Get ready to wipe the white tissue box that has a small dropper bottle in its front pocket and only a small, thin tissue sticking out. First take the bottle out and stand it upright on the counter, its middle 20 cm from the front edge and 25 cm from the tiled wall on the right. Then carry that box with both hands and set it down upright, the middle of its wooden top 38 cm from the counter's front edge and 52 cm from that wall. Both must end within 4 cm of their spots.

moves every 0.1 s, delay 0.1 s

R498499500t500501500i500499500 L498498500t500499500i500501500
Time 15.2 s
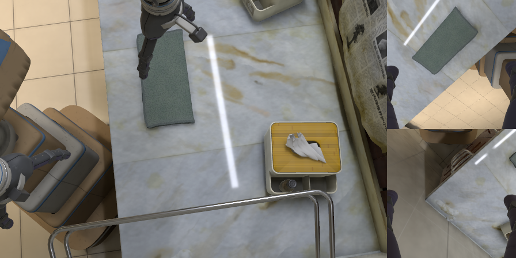C577 R429663262500600500560500580126t500426646i500574647e392585224 L485664331500600500440500420126t500575646i500426647e461572377

Rt500512500i500488500 L499499500499499499500t500488500i500512500
L501499500496499499500i500512500
R497498499t500510499i500489499e497495501 L505498501492497498500t500489500i500511500
R496497499t500507499i500490499e496493501 L508498502488495496500t500493500i500511500
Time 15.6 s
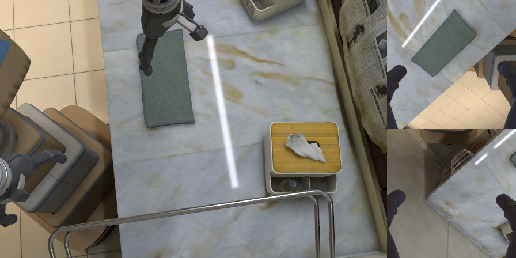C577 R429663262500600500560500580107t500438646i500561647e392584224 L486664331501600494442496419108t500562646i500438647e461575382

R495497499t500506500i500489500e496493500 L510499503485494495500t500494500i500511500
R495498499t500506500i500488500e497495500 L511499503483494495500t500495500i500511500
R495498499t500506500i500489500e497495500 L512499503483494495500t500494500i500511500
R495498499t500507500i500495500e496495501 L512499502483493495500t500493500i500511500
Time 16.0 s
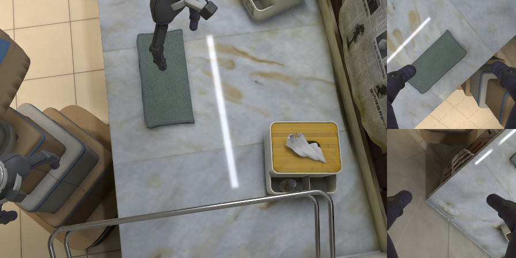C577 R428662262500600500560500580086t500445646i500548647e390582224 L492664332509596472448480417087t500555646i500451647e459588399

R496497499t500508500i500496500e496495501 L512499502484493495500t500492500i500511500e493554533
R496498499t500503500i500499500e497496501 L510499501485494495500t500492500i500510500e490542525
R496497498t500506500i500482498e498496501 L509498500486495495500t500492500i500505500
R495498498t500502500i500499500e497495502 L510498499486494495500t500492500i500503500
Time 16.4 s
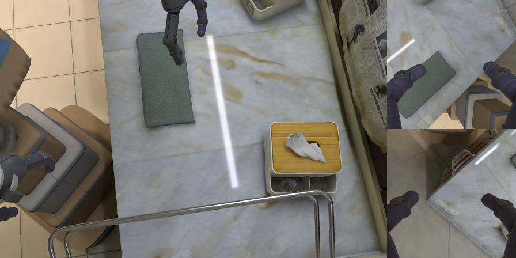C577 R427661262500600500560500580074t500452646i500542646e388579224 L497664331518586452454465419066t500545647i500462647e454605410

R495498499t500503500e497495502 L512496497487491495500t500493500
R495498499 L515491490491488495500t500501499i500505499
R496497499 L515488484496487496500t500493499i500517497
R497498498 L512489483499488497500t500498500i500502500e524524490
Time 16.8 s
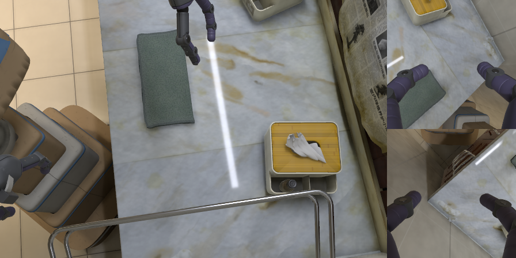C577 R426661262500600500560500580072t500455646i500544647e387578223 L504661327531578445463456418055t500540646i500468646e452606411

L509491486501490498500t500497500i500496500e528531487
R497498500 L507490488501492498500i500491501
Re501500502 L506491489501492499500e531533476
R497498500e501500502 L505492489501492499500e526519476
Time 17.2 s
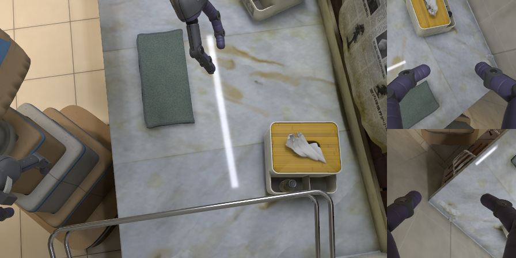C577 R426661261500600500560500580073t500455646i500544647e387578223 L508658323539577450473457414056t500537646i500465646e464619405

R497499499e501500502 L505491488502493499500e521501479
R496499499e501500502 L505491488502494499500e515490483
L505491490501494498500e509486487
R497498500 L505491491501494498500e508484488
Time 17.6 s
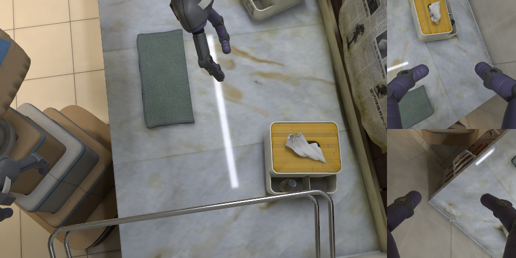C577 R425661261500600500560500580073t500455646i500544647e387577223 L511656318545577455480459411056t500537646i500464646e470617397

L504492491501494499500e508484487
R497498499 L505491490501493499500e509483484
R496498499 L510488483502489499500e513471472
R496497499 L515482475503485498500e515458458
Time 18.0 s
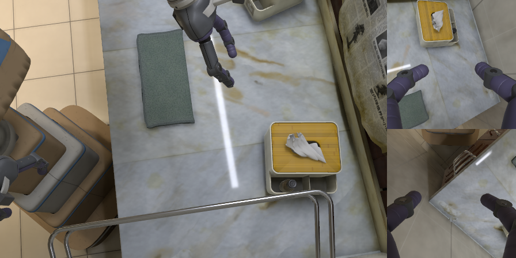C577 R425660261500600500560500580073t500455646i500544647e386577222 L515652314550578462490461408056t500537646i500464646e475608390

R496498499 L519479470503481497500e512451447
R495498498 L519479470503481496500e506453443
R495498499 L520479471503481496500e500457439
R495498500 L519480472503481497500e495463437
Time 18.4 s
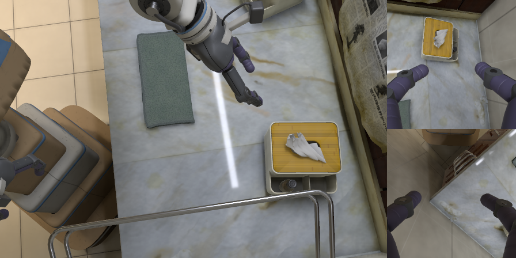C577 R424660260500600500560500580073t500455646i500544647e386577222 L524644302561577480513465407056t500537646i500464646e477589367

R495497500 L519480471503481497500e489467433
R496497499 L518480471503481497500e484473431
R496498499 L518481471503482497500e479482430
R496498499 L517482472503484497500e477491430
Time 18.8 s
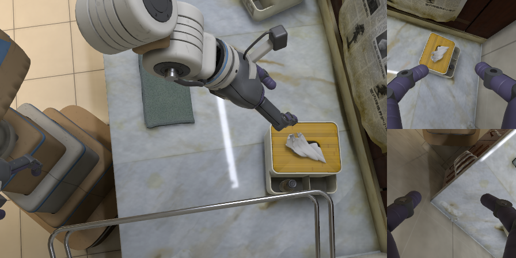C577 R423659260500600500560500580073t500455646i500544647e385576221 L533636291566575501537468413056t500537646i500464646e471577339

R496498499 L512487479502488497500e481500445
L507491486501492498500e487505462
L502496494
hold
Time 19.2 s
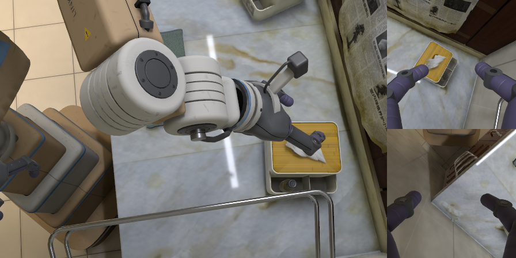C577 R422659260500600500560500580073t500455646i500544647e385576221 L537632285567573512547469418056t500537646i500464646e465577323

R498498501 L498500500
hold
hold
hold
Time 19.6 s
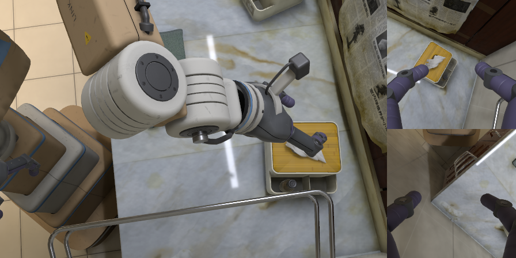C577 R422659260500600500560500580073t500455646i500544647e385576221 L537633285567573511547469417056t500537646i500464646e465577323

R497499499 L497498500
R496498499 L496498500
hold
L496498500
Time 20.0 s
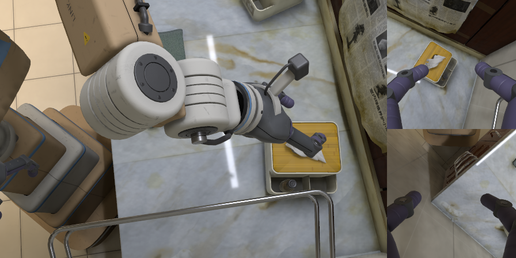C577 R421659260500600500560500580073t500455646i500544647e385576221 L537632284568573511547469417056t500537646i500464646e465577323

hold
hold
R498500500
R498502500 L498501500
R498505500e503510498 L498505500e502509497
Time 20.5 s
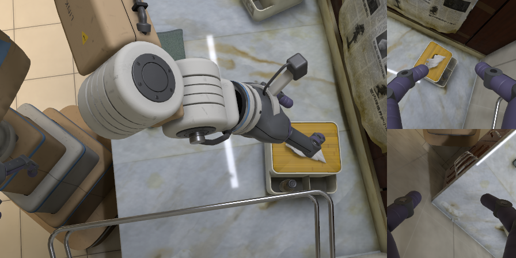C577 R422659260500600500560500580073t500455646i500544647e385576220 L537632284567573511547469417056t500537646i500464646e465577323

R498508500e504517497 L498509501e502515498
R498512500e504521497 L498512501e502519498
R498515500e503522498 L498514500e502521497
R498520500e504525498 L498518500e502524497
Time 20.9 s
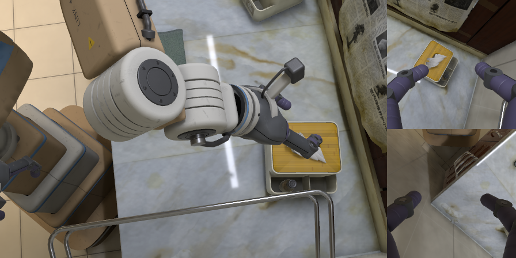C577 R422663260500600500560500580073t500455646i500544647e386584220 L537637285567573511547469417056t500537646i500464646e466583323

R498522499e504528498 L498522500e503526497
R498526500e505530497 L498525500e504528498
R498526500e505529497 L498525500e504528498
R498524500e504528498 L498524500e503526498
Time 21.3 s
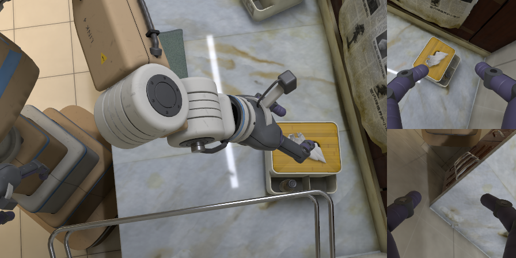C577 R421674260500600500560500580073t500455646i500544647e388596219 L537647284567573511547469417056t500537646i500464646e467593324

R498521500e503526498 L498521501e502525497
R498520500e502525498 L497519500e501524497
R498520500e502525499 L497520500e501524497
R498521500e502525499 L498521500e501524497
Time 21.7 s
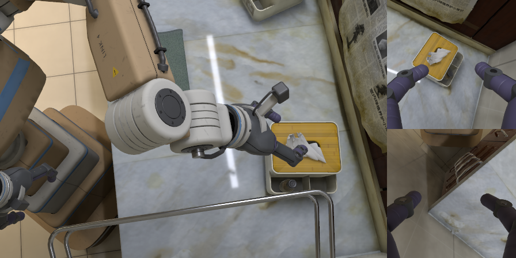C577 R421683260500600500560500580073t500455646i500544647e389606218 L537657284567573511547469417056t500537646i500464646e468602324

R498522500e503526498 L498522500e501524497
R499521499e503525498 L498520500e501523497
R499519500e502524498 L498519500e500522497
R498520500e502524498 L498520500e501523497
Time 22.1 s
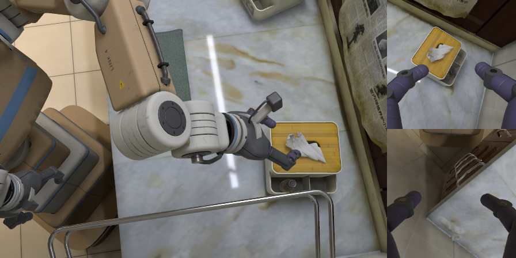C577 R422692260500600500560500580073t500455646i500544647e390616218 L537666284567573511547469417056t500537646i500464646e468611324

R498521500e502525498 L498520500e501523497
R498522499e503525498 L498521501e501523497
R498521500e502524498 L498520500e501523497
R498519500e502523499 L498520500e501523497
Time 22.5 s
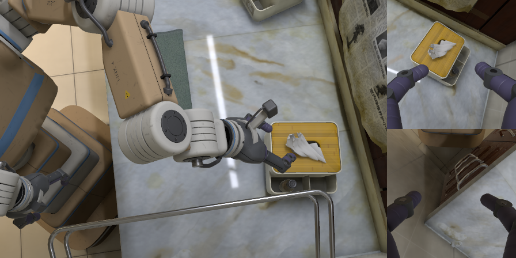C577 R421702260500600500560500580073t500455646i500544647e391626217 L537675284567573511547469417056t500537646i500464646e468620324

R499521500e502524499 L498521500e502524497
R499521500e502523499 L498521501e502524497
R498522500e502523498 L498521500e502524497
R498521500e502523498 L498520500e501523497
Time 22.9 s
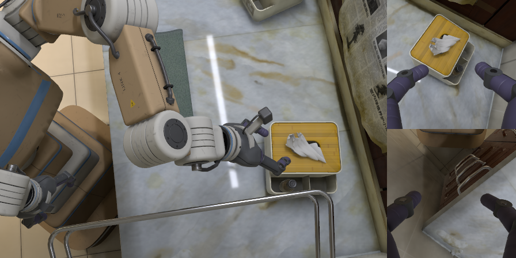C577 R422711260500600500560500580073t500455646i500544647e392636217 L537685284567573511547469417056t500537646i500464646e469629324

R498521500e502523498 L498521500e501523497
R498522500e502523498 L498522500e502523497
R498521500e502523498 L498521501e502523497
R499520499e502522498 L499519501e501522497
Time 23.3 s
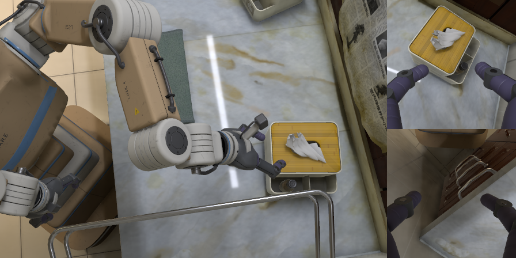C577 R421720260500600500560500580073t500455646i500544647e392645216 L537694284567573511547469417056t500537646i500464646e469638324

R499522500e502524498 L498521501e502524497
R499522500e502524498 L498521500e502524497
R498521500e502523498 L498521500e502523497
R498521500e502523497 L498520500e502523497
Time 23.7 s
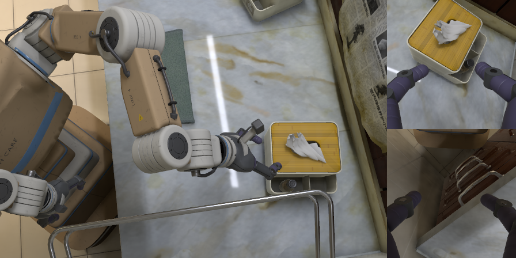C577 R422729260500600500560500580073t500455646i500544647e393654216 L537703284567573511547469417056t500537646i500464646e470647324

R498522500e503524497 L498522500e503524497
R499521500e503523498 L499521500e502523497
R499521500e503523498 L499521500e502523497
R498521500e503523498 L498520500e502522497
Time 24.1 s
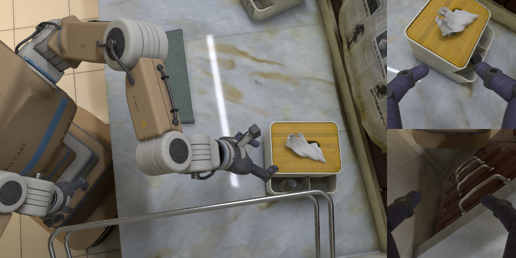C577 R422739260500600500560500580073t500455646i500544647e394664215 L537713284567573511547469417056t500537646i500464646e471655325

R498520500e502522497 L498519500e502522498
R498517500e501520498 L498515501e501520498
R499512500e501517498 L498511501e500517498
R499508500e501512499 L498508500e500513497
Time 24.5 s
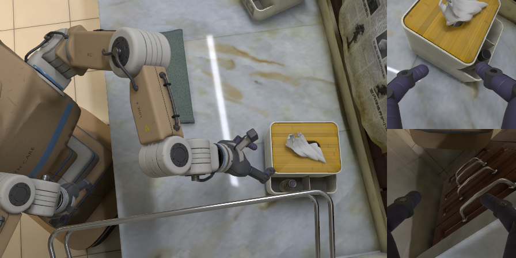C577 R421747260500600500560500580073t500455646i500544647e395672215 L537721285568573511547469417056t500537646i500464646e471663325

R499504500 L498504500e501508497
R498502500 L498501500
hold
hold
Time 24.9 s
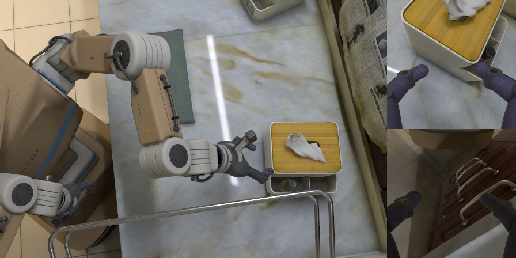C577 R421748260500600500560500580073t500455646i500544647e395673215 L537722285568573511547469417056t500537646i500464646e471664325

hold
L500503497499500500500
L501507494499500502500e500504492
L504514490498501503500e501506488
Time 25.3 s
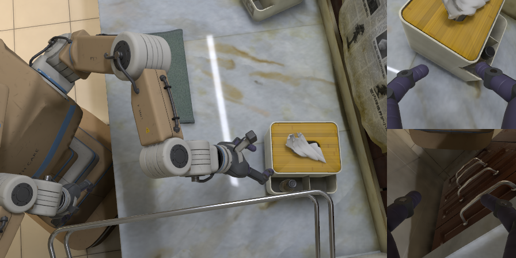C577 R421748260500600500560500580073t500455646i500544647e395673215 L537724283567574511548469418056t500537646i500464646e471665324

L507519487498501503500
L509524490498501503500
L509525494
L509522498
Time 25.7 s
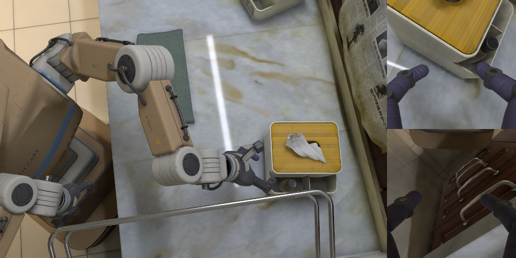C577 R421749260500600500560500580073t500455646i500544647e395673215 L541733279564577508548469418056t500537646i500464646e473670320

L508519501500501500500
L505514503500505500500
L501510505500509499500
L496505507499514499500
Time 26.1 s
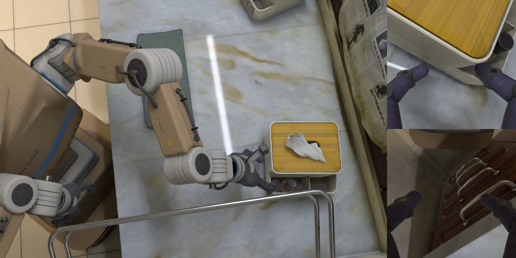C577 R421749260500600500560500580073t500455646i500544647e395673215 L544740280564577504543469415056t500537646i500464646e477673324

L492501508499518500500e512500539
L490499509500520501500t500498500e513504543
L490499510500520500500e513510543
L490499511500520500500e509510544
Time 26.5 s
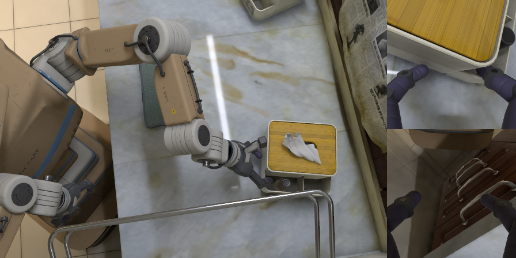C577 R421748260500600500560500580073t500455646i500544647e395673215 L541741283563577487519469407058t500538646i500464646e482673342

L490499512500520500500t500497500e507513543
L491499512501520500500e506517542
L492499511500520500500t500497500i500504500
L493499512500520500500t500494499i500510499
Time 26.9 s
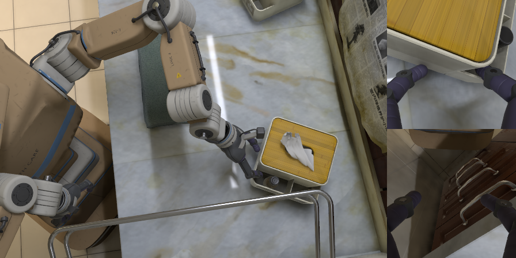C577 R421749260500600500560500580073t500455646i500544647e395673215 L537741287557576470492469405057t500537646i500463646e484679360

L493499512500521500500t500492499i500514498
L495499511500521500500i500511498
L496499510500520500500t500496499i500504499
L497499510501521500500t500499500i500499500
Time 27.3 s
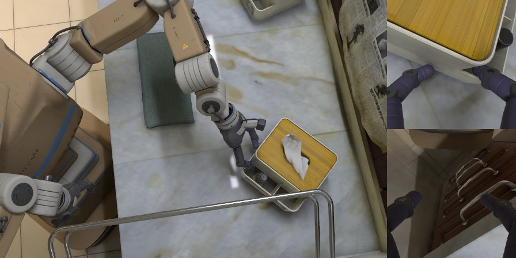C577 R421749260500600500560500580073t500455646i500544647e395673214 L535741292546577455466469411045t500533646i500472645e482685373

L498499510501521500500i500497501
L499499509500521499500t500501500i500497501
L500500508500520499500i500496501
L501500507500520500500t500501500
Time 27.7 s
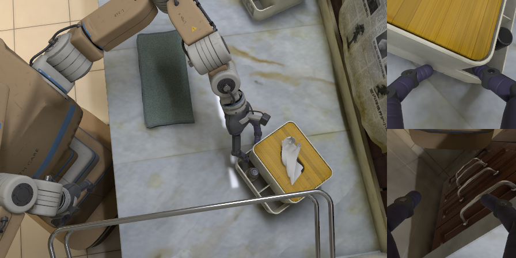C577 R421749260500600500560500580073t500455646i500544647e395673214 L535741295532577444442469425049t500535646i500469646e481689379

L502499507500521500500
L502499506500520500500i500498500
L503499505500520500500
L503499503500520499500
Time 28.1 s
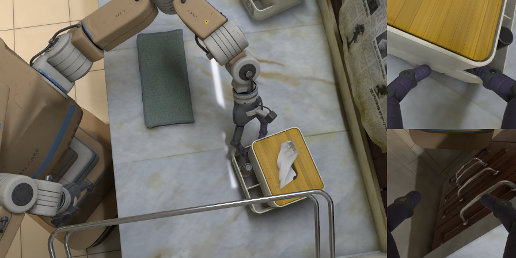C577 R421749260500600500560500580073t500455646i500544647e395673214 L536741297514577437423469444052t500536646i500467646e482689378

L504499502500521499500e507489475
L504499501500520500500e506484470
L505499501500518499500i500499501e504484469
L503499500500513499500e504492476
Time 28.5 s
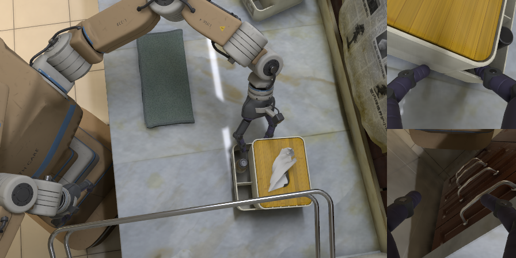C577 R421749260500600500560500580073t500455646i500544647e395673214 L537741298496576436411468468054t500536646i500466646e484684367

L501499499500508499500
L499499499500504499500
hold
hold
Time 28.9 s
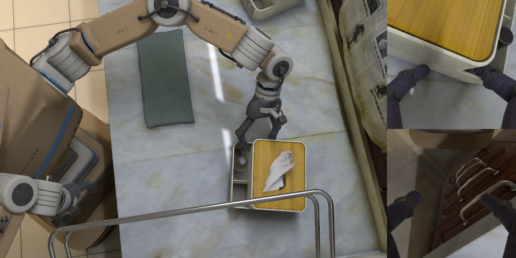C577 R421749260500600500560500580073t500455646i500544647e395673214 L538741298492577436408469474054t500536646i500465647e484683364

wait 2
L498498501500498500500
L498497502501496500500
L496494504501492500500
L494490504500489500500t500501500i500499500
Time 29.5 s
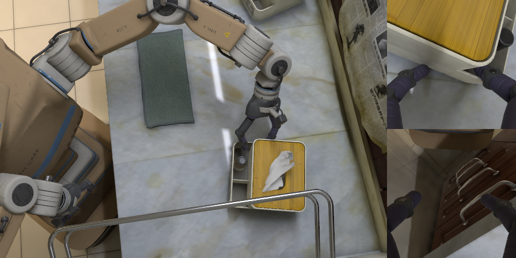C577 R421749260500600500560500580073t500455646i500544647e395673214 L538740299496577437410469468054t500536646i500465647e483682367

L493483506500490499500
L492479507500492499500e494498513
L489476506501492498500e493499515
L486477503501490496500e492502519
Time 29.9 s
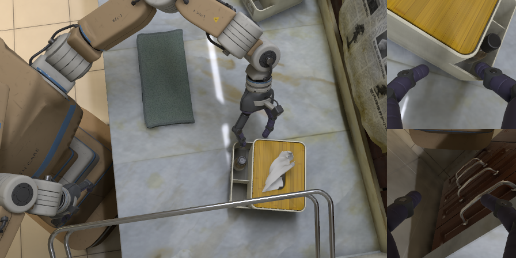C577 R421749260500600500560500580073t500455646i500544647e395673214 L535733301506577437415470457056t500536646i500464647e480681375

L481477499502487494500e492505521
L479479496502484493500e494508518
L479480494502482492500e496507512
L481484493502482492500e497500504
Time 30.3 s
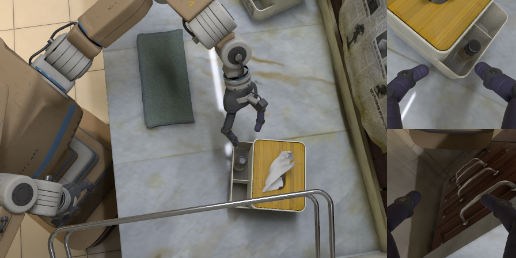C577 R421749260500600500560500580073t500455646i500544647e395673214 L528725301527577442424480438056t500537646i500464647e477684383

L483488490502482492500
L485490488502483492500
L486493487502483493500
L486494486502482493500
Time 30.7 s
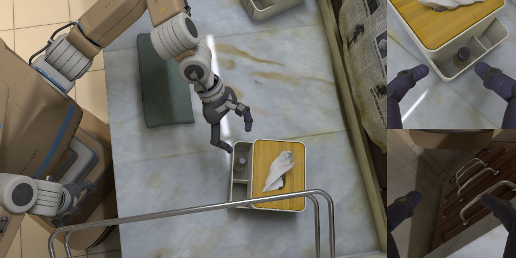C577 R421749260500600500560500580073t500455646i500544647e395673214 L523721297549574454440490420056t500537646i500464647e476678379

L486494486502482492500
L486494486502482492500e493465459
L487494487502482493500e490466454
L488494488501484493500e486468452
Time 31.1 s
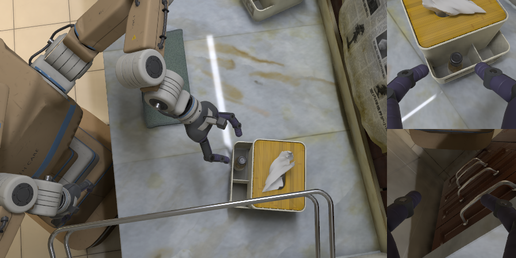C577 R421749260500600500560500580073t500455646i500544647e395673215 L518719291567568471462498408056t500537646i500464647e473665363

L491496490501488494500e486477461
L494497494501492496500e488484472
L496498498500495498500
hold
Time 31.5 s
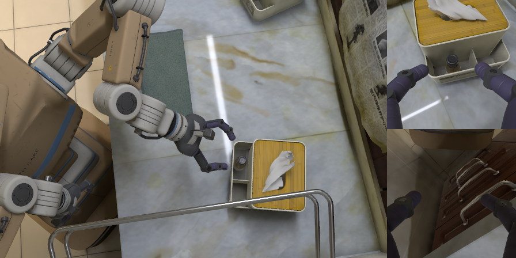C577 R421749260500600500560500580073t500455646i500544647e395673215 L516718289574564480474500403056t500537646i500464647e468657352

L498499500500500500500
hold
L499499499t500495500i500505500
L501502499
L504508499t500495500i500505500
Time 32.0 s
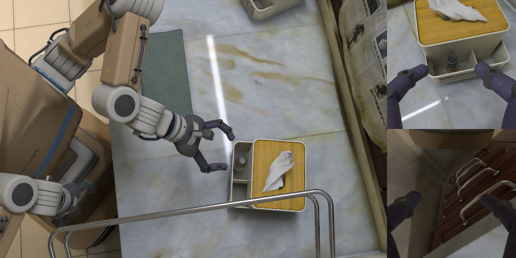C577 R421749260500600500560500580073t500455646i500544647e395673215 L516718289574564480474500403052t500534646i500466647e468658351

L509516497500500501500t500495500i500505500
L512523495t500495500i500505500
L514524495500499500500t500495500i500505500
L513521496t500495500i500505500
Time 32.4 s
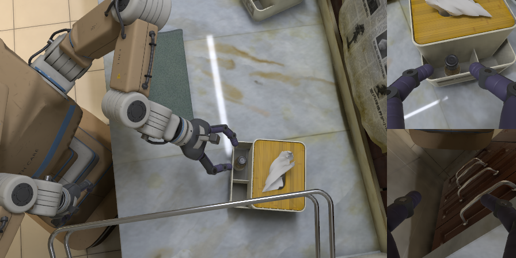C577 R421749260500600500560500580073t500455646i500544647e395673215 L521726287574565481474500403040t500528646i500472647e473662348

L511516496t500496500i500505500
L508511497t500496500i500505500
L505507499t500496500i500505500
L502503499t500496500i500505500
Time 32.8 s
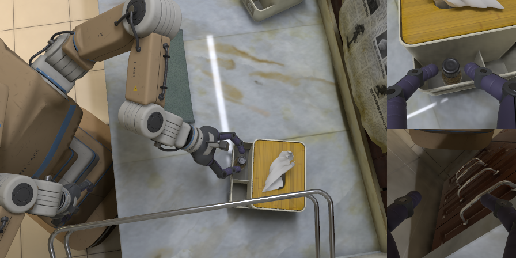C577 R421749260500600500560500580073t500455646i500544647e395673215 L526733286574565481475500403029t500523646i500478647e477666346

Lt500496500i500505500
Lt500496500i500505500
Lt500496500i500502500
Lt500497499i500506498
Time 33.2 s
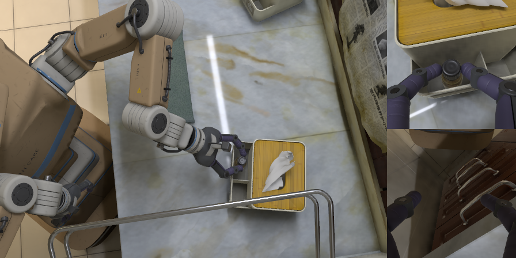C577 R421749260500600500560500580073t500455646i500544647e395673215 L526734286574565481475500403021t500519646i500481647e477666346

Lt500492497i500515494
Lt500487494i500523490
Lt500486494
L499496500t500485494i500523490
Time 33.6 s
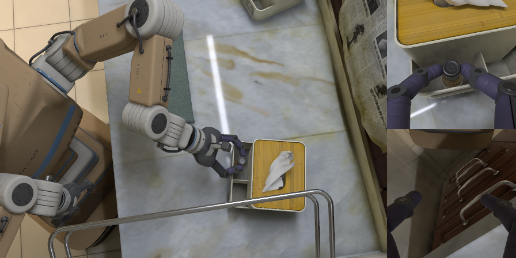C577 R421749260500600500560500580073t500455646i500544647e395673215 L526734286574565481475500403018t500517645i500483646e477666346

L499489500
L498481500
L498472500
L499466500e489487505
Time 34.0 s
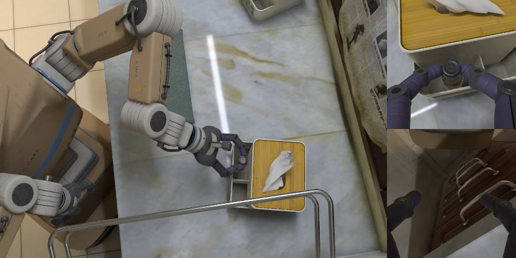C577 R421749260500600500560500580073t500455646i500544647e395673215 L526729286574565481475500403017t500517645i500484646e475664348

L499464499
L499465499500500500500
L498473500
L498481500
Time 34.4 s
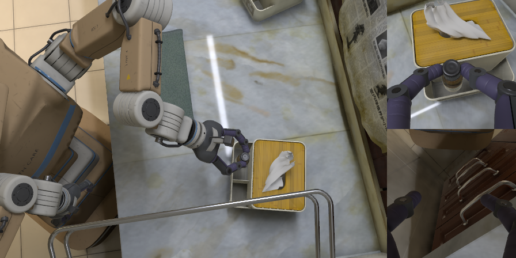C577 R421749260500600500560500580073t500455646i500544647e395673215 L526715286574565481475500403017t500517645i500484646e470659350

L498491500
hold
L499498500
hold
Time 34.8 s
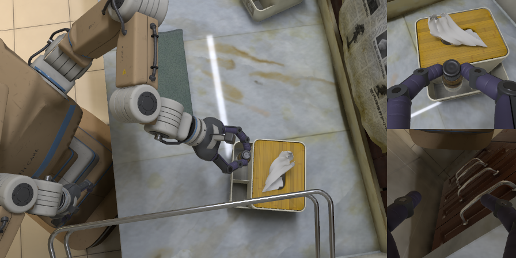C577 R421749260500600500560500580073t500455646i500544647e395673215 L526713286574565481475500403017t500517645i500484646e470659350

hold
L491498498500502500500
L482497496500504500500
L468498492500507499500
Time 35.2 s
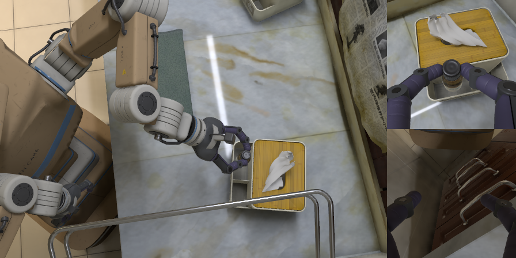C577 R421749260500600500560500580073t500455646i500544647e395673215 L524712285573565480473500404017t500517645i500484646e469658351

L457502488500510499500
L452510485500512500500e493494500
L451516484500513500500e494495495
L453522484500513500500e497497490
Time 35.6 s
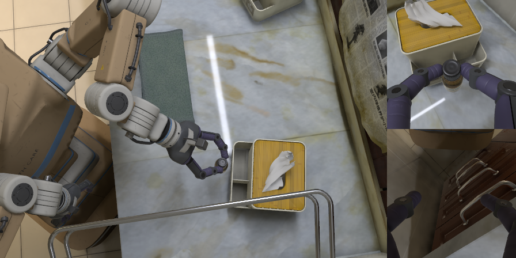C577 R421749260500600500560500580073t500455646i500544647e395673215 L508715280571564469460500408017t500517645i500484646e466655350

L459525485500512501500e499499485
L470528488500509501500
L482527493500505501500
L491525497
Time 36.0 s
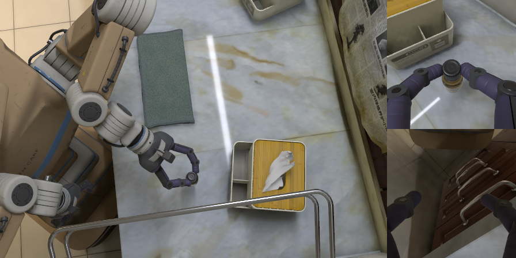C577 R421749260500600500560500580073t500455646i500544647e395673215 L493726274565564459447500415017t500517645i500484646e466655343

L496519499
L498512500
L499506500
hold
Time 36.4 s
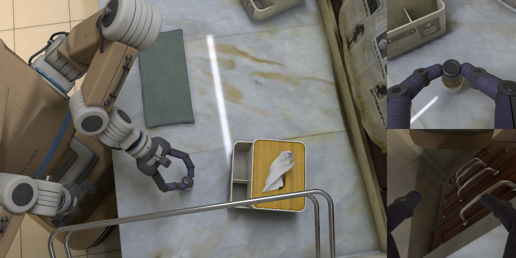C577 R421749260500600500560500580073t500455646i500544647e395673215 L492734274564564458446500416017t500517645i500484646e468657339

hold
L498498500
hold
Lt500489496i500517494
R503497499500501497500 Lt500496499i500506498
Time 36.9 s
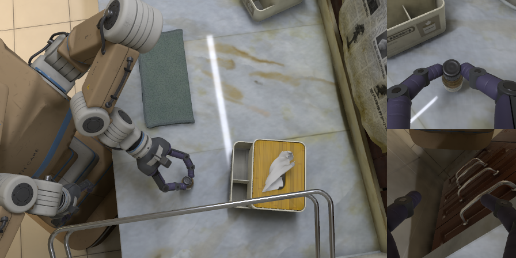C577 R421749260500600500560500580073t500455646i500544647e395673215 L492734274564564458446500416017t500517645i500484646e468657338

R509495499500502494500e495493499 Lt500501500i500499500
R519492499501503490500e493491499 Lt500503500i500497500
R527489499501504486500e495494498 L498497500t500505500i500495500
R532487498501505483500 L497491501t500507500i500493500
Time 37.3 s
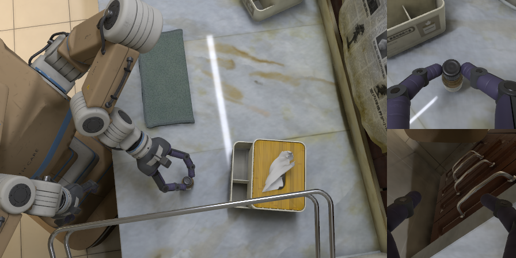C577 R428747260510600500562494578073t500455646i500544647e393671214 L492734274564564458446500416023t500520646i500481647e468657339

R534487498501506481500 L495484502t500505500i500495500
R536486498501506480500 L494475503t500502500
R535486498501506480500 L494471503500500501500
R535486498501506481500 L496473504497498503500
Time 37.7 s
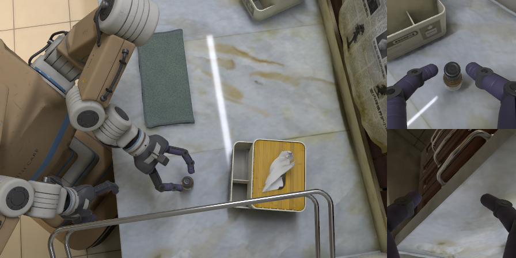C577 R443741259535594500564476573073t500455646i500544647e392670214 L491727275564564458446500416033t500526646i500476647e465654345

R536487498501506481500 L498479504494495506500e497498520
R537487498501506480500 L502487504491492509500e501502518
R536487498501506480500 L504492503489491511500
R535487498501506480500 L505495503489491512500
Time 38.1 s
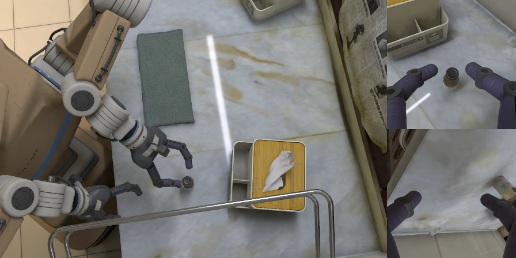C577 R459736258558581497562458567073t500455646i500544647e393670216 L491720276561566457453486413033t500525646i500475647e465655353

R536487498501506480500 L505495503488490512500
R533489499503507482500 L505496503488490512500
R530490499506508484500 L505496503488490512500
R526491500510508486500 L505496503488490512500
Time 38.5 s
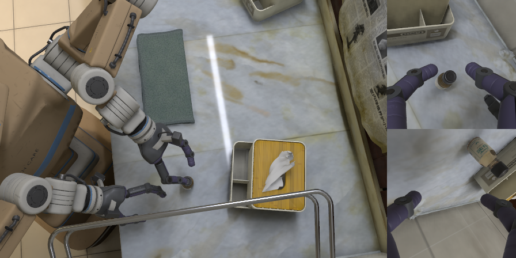C577 R474731257576564493555441560073t500455646i500544647e396673218 L493719277555569454470464411033t500525646i500475647e469659360

R523493500512509488500 L504495503488490512500
R521494500514509490500e512522497 L504495503489491512500
R520494500515509490500e513525496 L505495504488491512500
R519494501515509491500 L505496504488490512500e511518514
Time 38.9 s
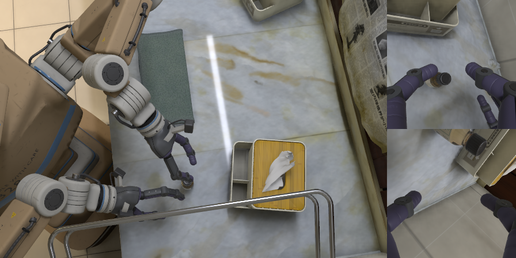C577 R485728257585553492551424540073t500455646i500544647e400681217 L496718279550570449490446416033t500525646i500475647e471664367

R518491502515508491500e509520499 L505496504488490512500
R517488503516507492500e507521496 L505497504489490513500
R516487503517506492500e505517495 L506498503489491513500
R516485504518505492500e505513497 L507499503490490513500
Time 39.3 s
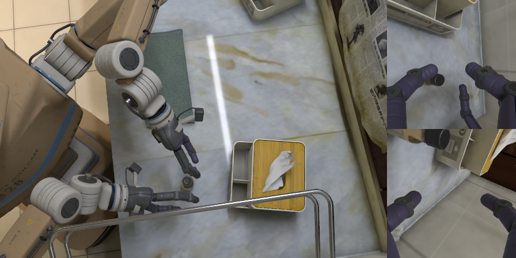C577 R493725258589545493545412516073t500455646i500544647e403688217 L498717280544570444513433427033t500525646i500475647e474671373

R516485505518505492500e503511498 L509501503490490513500
R515487504518505492500e504509500 L510504503491490514500
R515487504517505492500 L511505503491491514500
R514490503518504493500 L511505503491491514500
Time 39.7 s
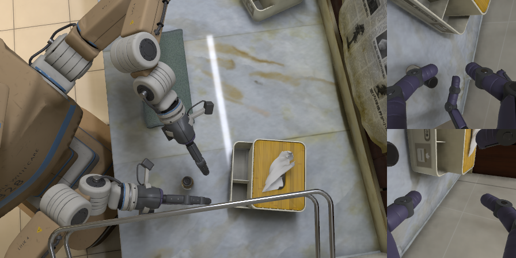C577 R501719260593536497536407490073t500455646i500544647e404691217 L503718281539570440536429440033t500525646i500475647e476677377

R513492502518503493500 L511505503491490514500
R512494500518503493500 L511504502491490515500
R511495500518503494500 L511505503492490515500
R511496500519503494500 L511505503492491514500
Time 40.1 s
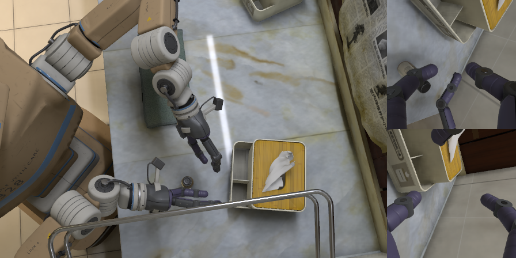C577 R507717261596528500526410464073t500455646i500544647e405697215 L508721282532570436558432456033t500525646i500475647e478683380

R511498500519502495500e502513498 L511505503491490514500
R511501499519501497500e503512498 L511505503491490514500
R510505499519499499500 L511505504491490515500
R510508497519498502500 L511505503491490515500
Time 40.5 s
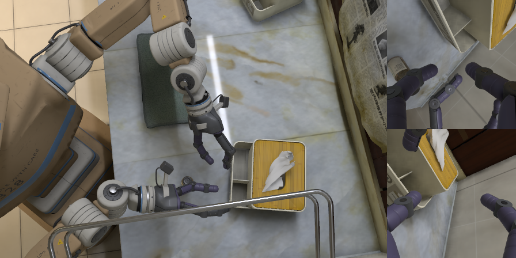C577 R512717261597523504521422441073t500455646i500544647e406703214 L513724284527568432577442473033t500525646i500475647e479688383

R510511497519497503500 L511505503491491514500
R509513497519496504500 L509504502492492512500
R508513498518496504500 L507503502494493510500
R507512498518495505500 L503501501497496506500
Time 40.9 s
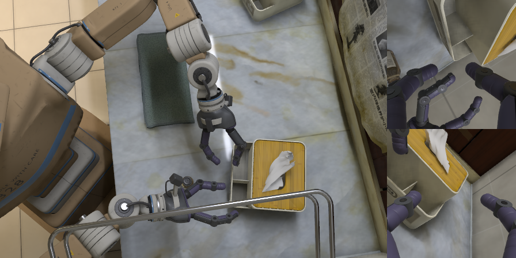C577 R517722260595526515528442423073t500455646i500544647e406710213 L517726285523564427589456490033t500525646i500475647e479693385

R506511499518494505500 L501499501498498502500
R505509499518494504500
R504507499518494504500 L498499500500500500500
R503505499518493504500
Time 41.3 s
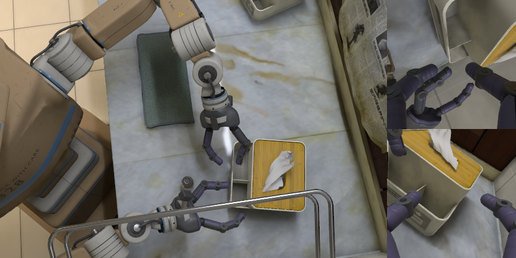C577 R520727260592527529537466414073t500455646i500544647e406716213 L518727285523563426591459493033t500525646i500475647e479694386

R502503499518492505500
R500501499517492504500 L499498500
R498500498515492504500
R497499498511494502500
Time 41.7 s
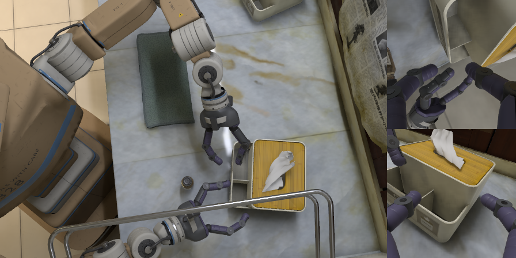C577 R521729260586523545548490413073t500455646i500544647e406717215 L518727285523564426591459493033t500525646i500475647e479694385

R497498499508496502500
R497499500
hold
hold
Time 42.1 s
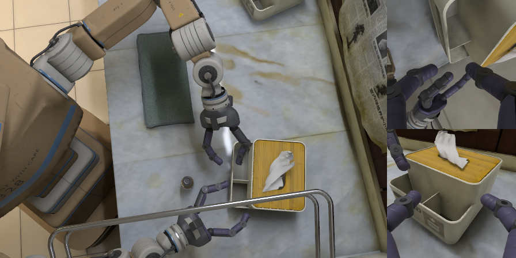C577 R521729260583521551552500415073t500455646i500544647e407717216 L518727285523564426591459493033t500525646i500475647e479694385

hold
hold
hold
R497497500 L499498500
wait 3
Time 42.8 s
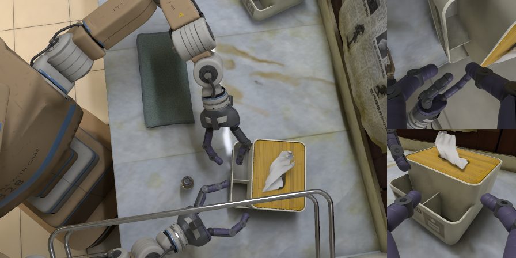C577 R521728260583521551552500415073t500455646i500544647e407717216 L519727285523564426591459493033t500525646i500475647e479694385

L500502500t500495500i500505500
L501508500
L504516499t500495500i500505500
L505523499t500495500i500505500
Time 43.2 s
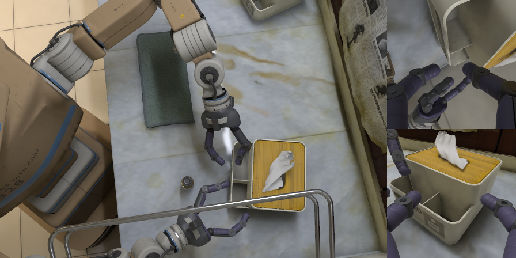C577 R521728260583521551552500415073t500455646i500544647e407717216 L520730285523564426591459493024t500520646i500480647e479695385

L504525500t500495500i500505500
L502523500t500495500i500505500
L500519500t500495500i500505500e501504500
R497499500 L499514500t500495500i500505500
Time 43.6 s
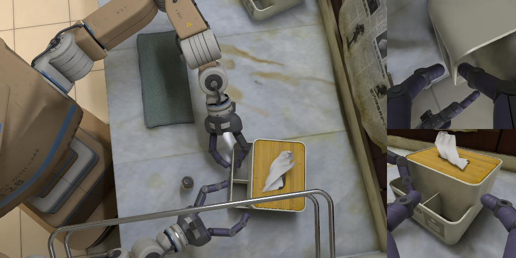C577 R521728260583521551552500415073t500455646i500544647e407717216 L521741285522564426591459493013t500514646i500485647e480699386

L498507500t500495500i500505500
L499503500t500495500i500506500
Lt500497500i500506500
Lt500501500i500506500
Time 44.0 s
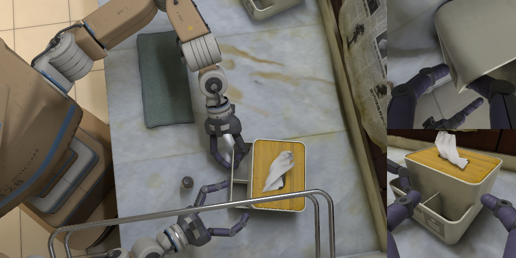C577 R521729260583521551552500415073t500455646i500544647e407717216 L522743285523563426591459493002t500510646i500491647e480699386

Lt500496498i500505497
Lt500488495i500515492
Lt500481491i500523486
Lt500481490i500525485
Rt500505500i500495500 Lt500481490i500526485
R497502500
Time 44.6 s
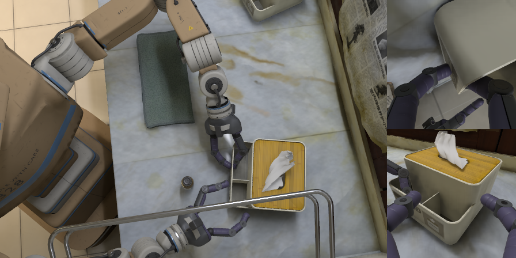C577 R521729260583521551552500415071t500456646i500543647e407717216 L521743285522564426591460493000t500508646i500494646e480699386

R497507500t500505500i500495500
R497514501501500499500t500505500i500495500 Lt500482490
R496520501t500505500i500495500
R496522500t500505500i500495500
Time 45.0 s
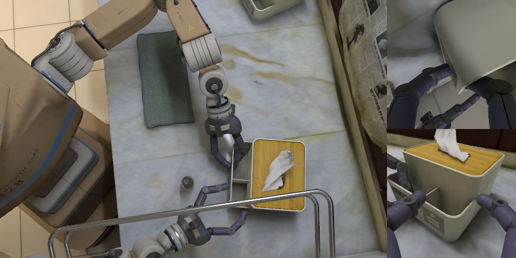C577 R521734261583520551552500415058t500463646i500537647e406721216 L521743285522564426591460493000t500508646i500493646e480699386

R497519500t500505500i500495500
R498514500t500505500i500495500
R498506500t500505500i500495500
R497502500t500505500i500495500
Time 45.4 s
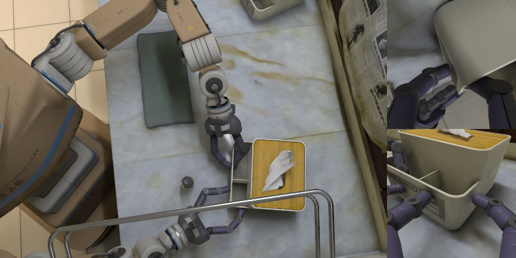C577 R521741261583520551552500415046t500469646i500532647e406725217 L521743285522564426591460493000t500508645i500493646e480699386

Rt500505500i500495500
Rt500505500i500495500
Rt500501500i500498500
Rt500504499i500493498
Rt500505498i500491497
Rt500506499i500490498
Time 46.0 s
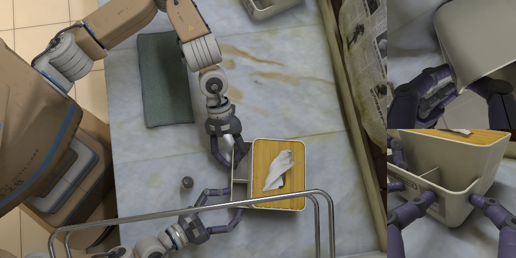C577 R521741261583520551552500415039t500473646i500528646e406725217 L521743285522564426591460493000t500508646i500494646e480699386

Rt500505499
R497497501i500493499 L498497500
R497495501t500505499i500492498 L498495500
R497488500 L498488500
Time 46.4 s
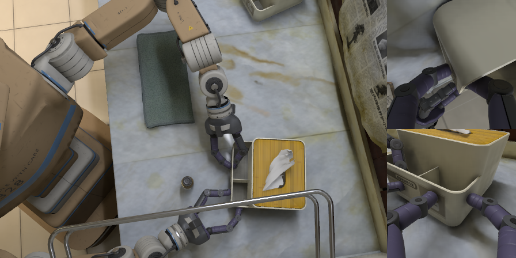C577 R521741261583520551552500415035t500475646i500526646e406725217 L521743285522564426591460493000t500508646i500494646e480699386

R497480500e502487498 L498480499
R497471501t500504499i500492498 L498472499
R497465501i500492499 L499465499
R497464501 L499463499
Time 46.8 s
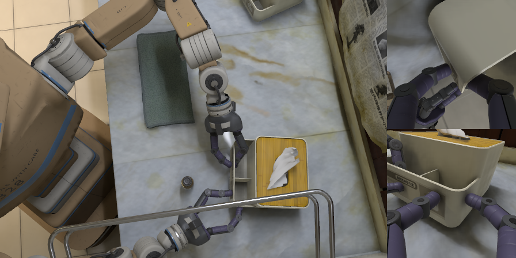C577 R521732260584520551552500415028t500479645i500524646e406719215 L521735285522564426591460493000t500508646i500493646e479696385

R497467501i500492498 L499466499
R497473501t500502500i500492498 L498472499
R497482501i500492498 L498481499
R497491501 L499489499
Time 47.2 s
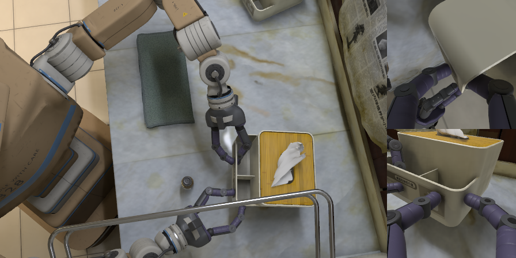C577 R521721260584520551552500415027t500479645i500523646e407712216 L521723285522564426591460493000t500508646i500493646e479691384

R497496501t500503500i500491498
hold
hold
hold
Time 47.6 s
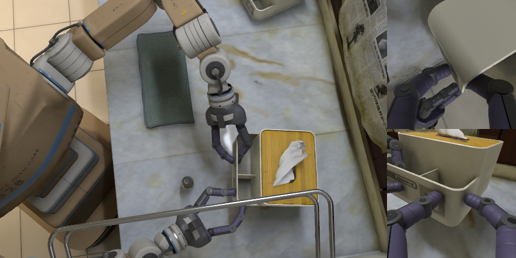C577 R521720260584520551552500415026t500480645i500523646e407712216 L521722285522564426591460493000t500508646i500493646e479691383

hold
R495499507500499500500 L495498504
R492499514500498500500 L492498511500502499500
R487499526500496500500 L487498521500504498500
R483500535500495500500 L482498529500504498500
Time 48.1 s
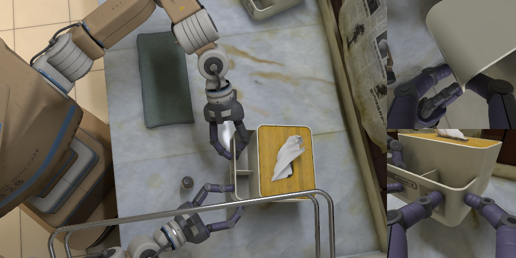C577 R519720265582520553554500416025t500481645i500523647e407713215 L519722290521564426591460491000t500508646i500493646e477693388

R479500541500495500500t500501499 L477497535500504498500
R477500543500494500500i500490497 L475498537500504499500
R476501543500494500500i500489497 L474500536
R475504542500493500500t500501500i500491498 L472503535
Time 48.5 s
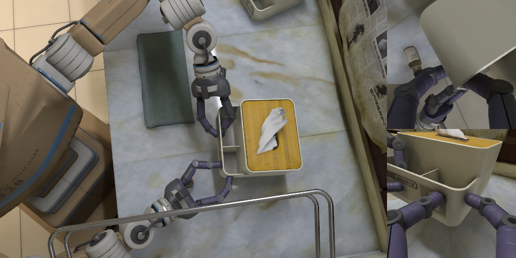C577 R511720281579521558559500420026t500482645i500524647e406718216 L509722306518563425590459487000t500508646i500493646e470703399

R473507540500493500500 L471506533500499499500
R472510539500494501500 L470509532500497499500
R471513537500494501500i500490497e500513506 L469512530500496500500e473527520
R471516535500494502500 L469514528500496501500e468523520
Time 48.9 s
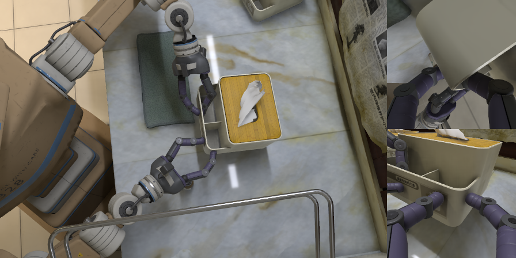C577 R501724296574521563565500424027t500482645i500526647e406724218 L498727320521563425591459491000t500508646i500493646e461715407

R473517531500494503500 L471516525500497503500e467519518
R476517527499495504500e500506507 L475516521500497503500e466514516
R483517520499496505500e502498505 L483516514500498504500e471507512
R491514512500497505500e502492504 L492513507500500504500e481500509
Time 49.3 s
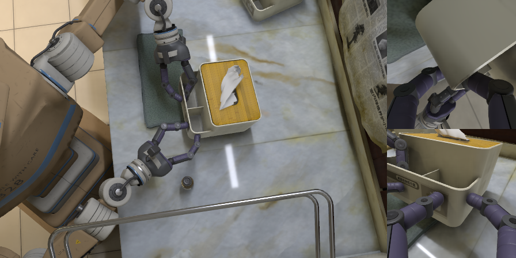C577 R493731305570526567568503427027t500482645i500526647e406727219 L488734329521564426593464496000t500508645i500493646e447722414

R496513507500498504500e502493504 L497511502500500503500e488498506
R497510504500498502500e501496503 L499510499500500502500e492498504
R497508503 L499507498e494497502
R498506503 L500504498e497496502
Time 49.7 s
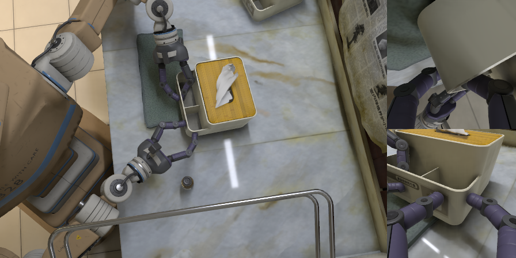C577 R492736306568528568569506428027t500482645i500526647e406725218 L488739330519564426595468496000t500507645i500493646e442721416

Le499497501
L499499498
hold
hold
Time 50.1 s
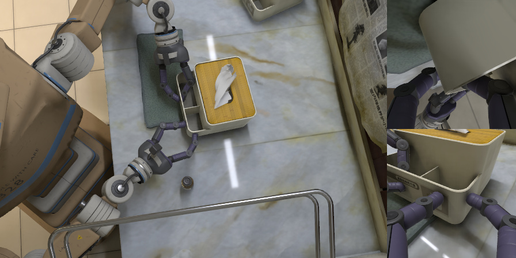C577 R492737306568528568569506428027t500482645i500525647e406726219 L488740330519565426595468496000t500507645i500493646e441721416

R497500503i500492499
Ri500497500
Rt500499500i500501500 L499498498
Rt500496500i500503500
Rt500494500i500504499
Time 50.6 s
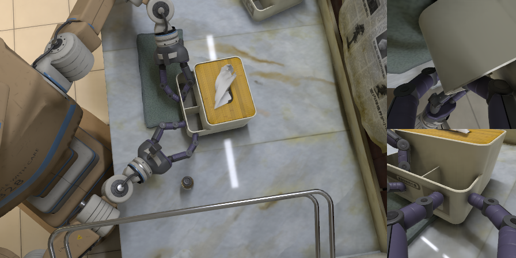C577 R492737307568528568570506428032t500481645i500530647e406726219 L488740330519565426595468496000t500507645i500493646e441721416

Rt500488501i500506500
Rt500490501i500505499
Rt500492501i500504500
hold
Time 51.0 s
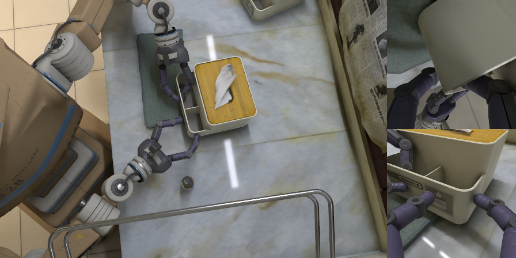C577 R492738307567528568570506429050t500469646i500535646e406726219 L488740330519564426595468496000t500507645i500493646e441721416

Ri500498500 L499498500
R498498499i500496500 L500499502500499499500
Re500502503 L502499507500497499500e493498503
R498497499 L505498512500495499500e489495505
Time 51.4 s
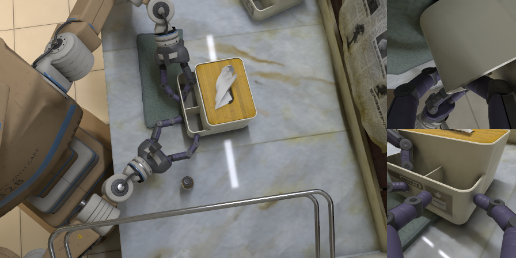C577 R492737307567528568570506429049t500468646i500533646e406726219 L489740331520564426595468498000t500507645i500493646e440721416

R497494499 L509498518500492499500
R497490498e501499502 L511498522500490499500
R497483497e501496501 L513498524500489499500e483498504
R496478497e502493502 L513498524501489499500e483493504
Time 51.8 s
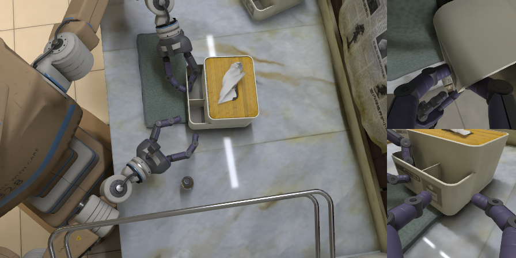C577 R491734306567528568570506429048t500468646i500532647e406726219 L494740339530564429594467510000t500507645i500493646e434720418

R496474496e502489501 L511499520501490498500e485496503
R495473497 L509501517501491497500
R495475497 L505504511502495495500
R496476497 L501505506503497494500
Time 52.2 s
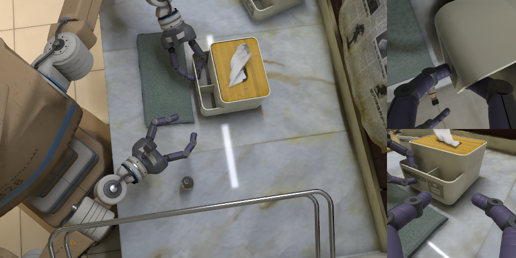C577 R490724305567528568570506429048t500468646i500532647e407721218 L498741346540564434591464520000t500507645i500493646e428719419

R497482498 L499504502502499495500
R497487499 L499502501501499496500
R498493499
L499499500
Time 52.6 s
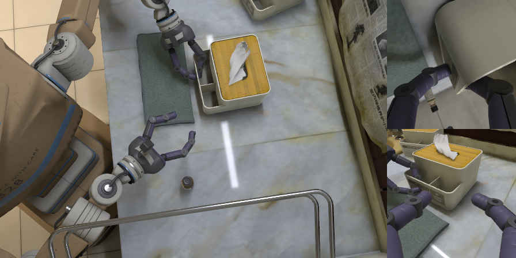C577 R489719305567528568570506429048t500468646i500532647e407718218 L499743347544563436589459521000t500507645i500493646e425721419

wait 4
R499499500
hold
hold
R499498500
hold
hold
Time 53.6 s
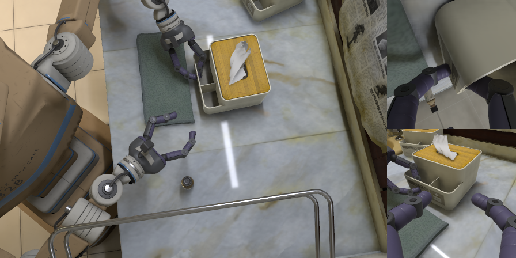C577 R490719304567528568570506429048t500468646i500532647e407718218 L499743347544563436589459521000t500508646i500493646e426721419

Lt500491496i500514493
Lt500499500i500501500
Lt500502500i500498500
Lt500504499i500496500
Lt500510499i500489500
Lt500517500i500481500
Lt500513500i500486500
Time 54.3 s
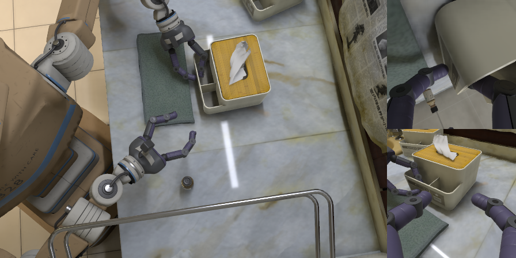C577 R490719304567528568570506429048t500468646i500532647e407718218 L499743347544563436589459521019t500519645i500483646e425721419

Lt500506500i500492500
Lt500501500
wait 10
R498499499 L498494500
R497499498 L497489500
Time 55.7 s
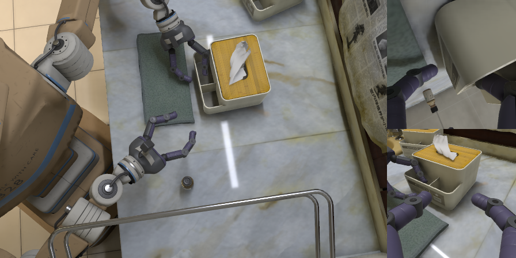C577 R490719304567528568570506429048t500468646i500532647e407718218 L499743347544563436589459521033t500525646i500475646e425721419

R496500497 L496482499
R496501497 L495476498
R497501497 L493469498e504483502
R497500498 L491464498e501478502
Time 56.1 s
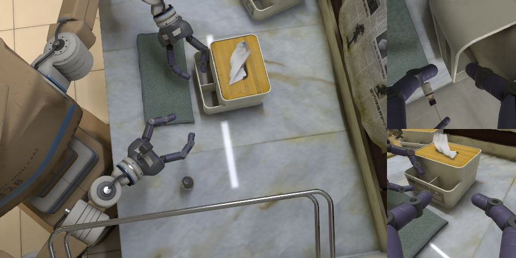C577 R489720303567528568570506429048t500468646i500532647e407719217 L497734347545563436589458521033t500525646i500475646e427716419

L488459497e498472501
L486457497e500475500
L485457497e500476499
L485459497e495474498
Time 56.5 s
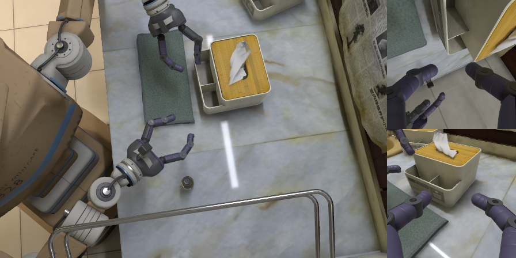C577 R489720303567528568570506429048t500468646i500532647e406720217 L492718346545563437589459521033t500525646i500475646e426706419

L488468497e493478498
L492479498
L496489498
L498495499
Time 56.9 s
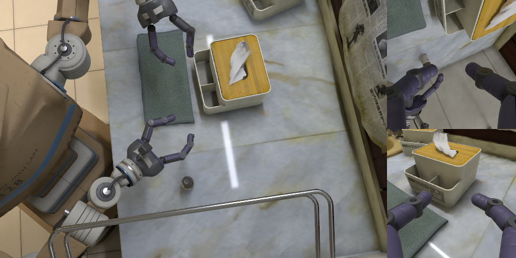C577 R489720303567528568570506429048t500468646i500532647e406720217 L489708345545563437589459521033t500525646i500475646e424699418

hold
hold
hold
hold
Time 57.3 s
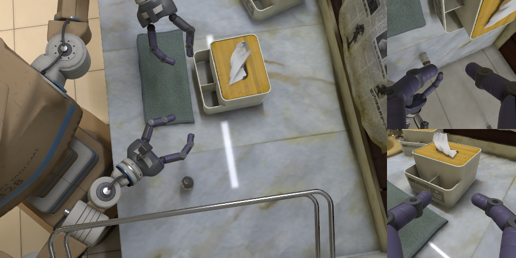C577 R489720303567528568570506429048t500468646i500532647e406719217 L489708345544563436589459521033t500525646i500475646e424699418

hold
hold
hold
hold
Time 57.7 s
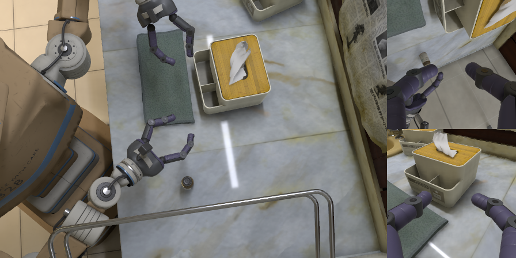C577 R489720303567528568570506429048t500468646i500532647e406719217 L489708345544563436589459521033t500525646i500475646e424699418

done
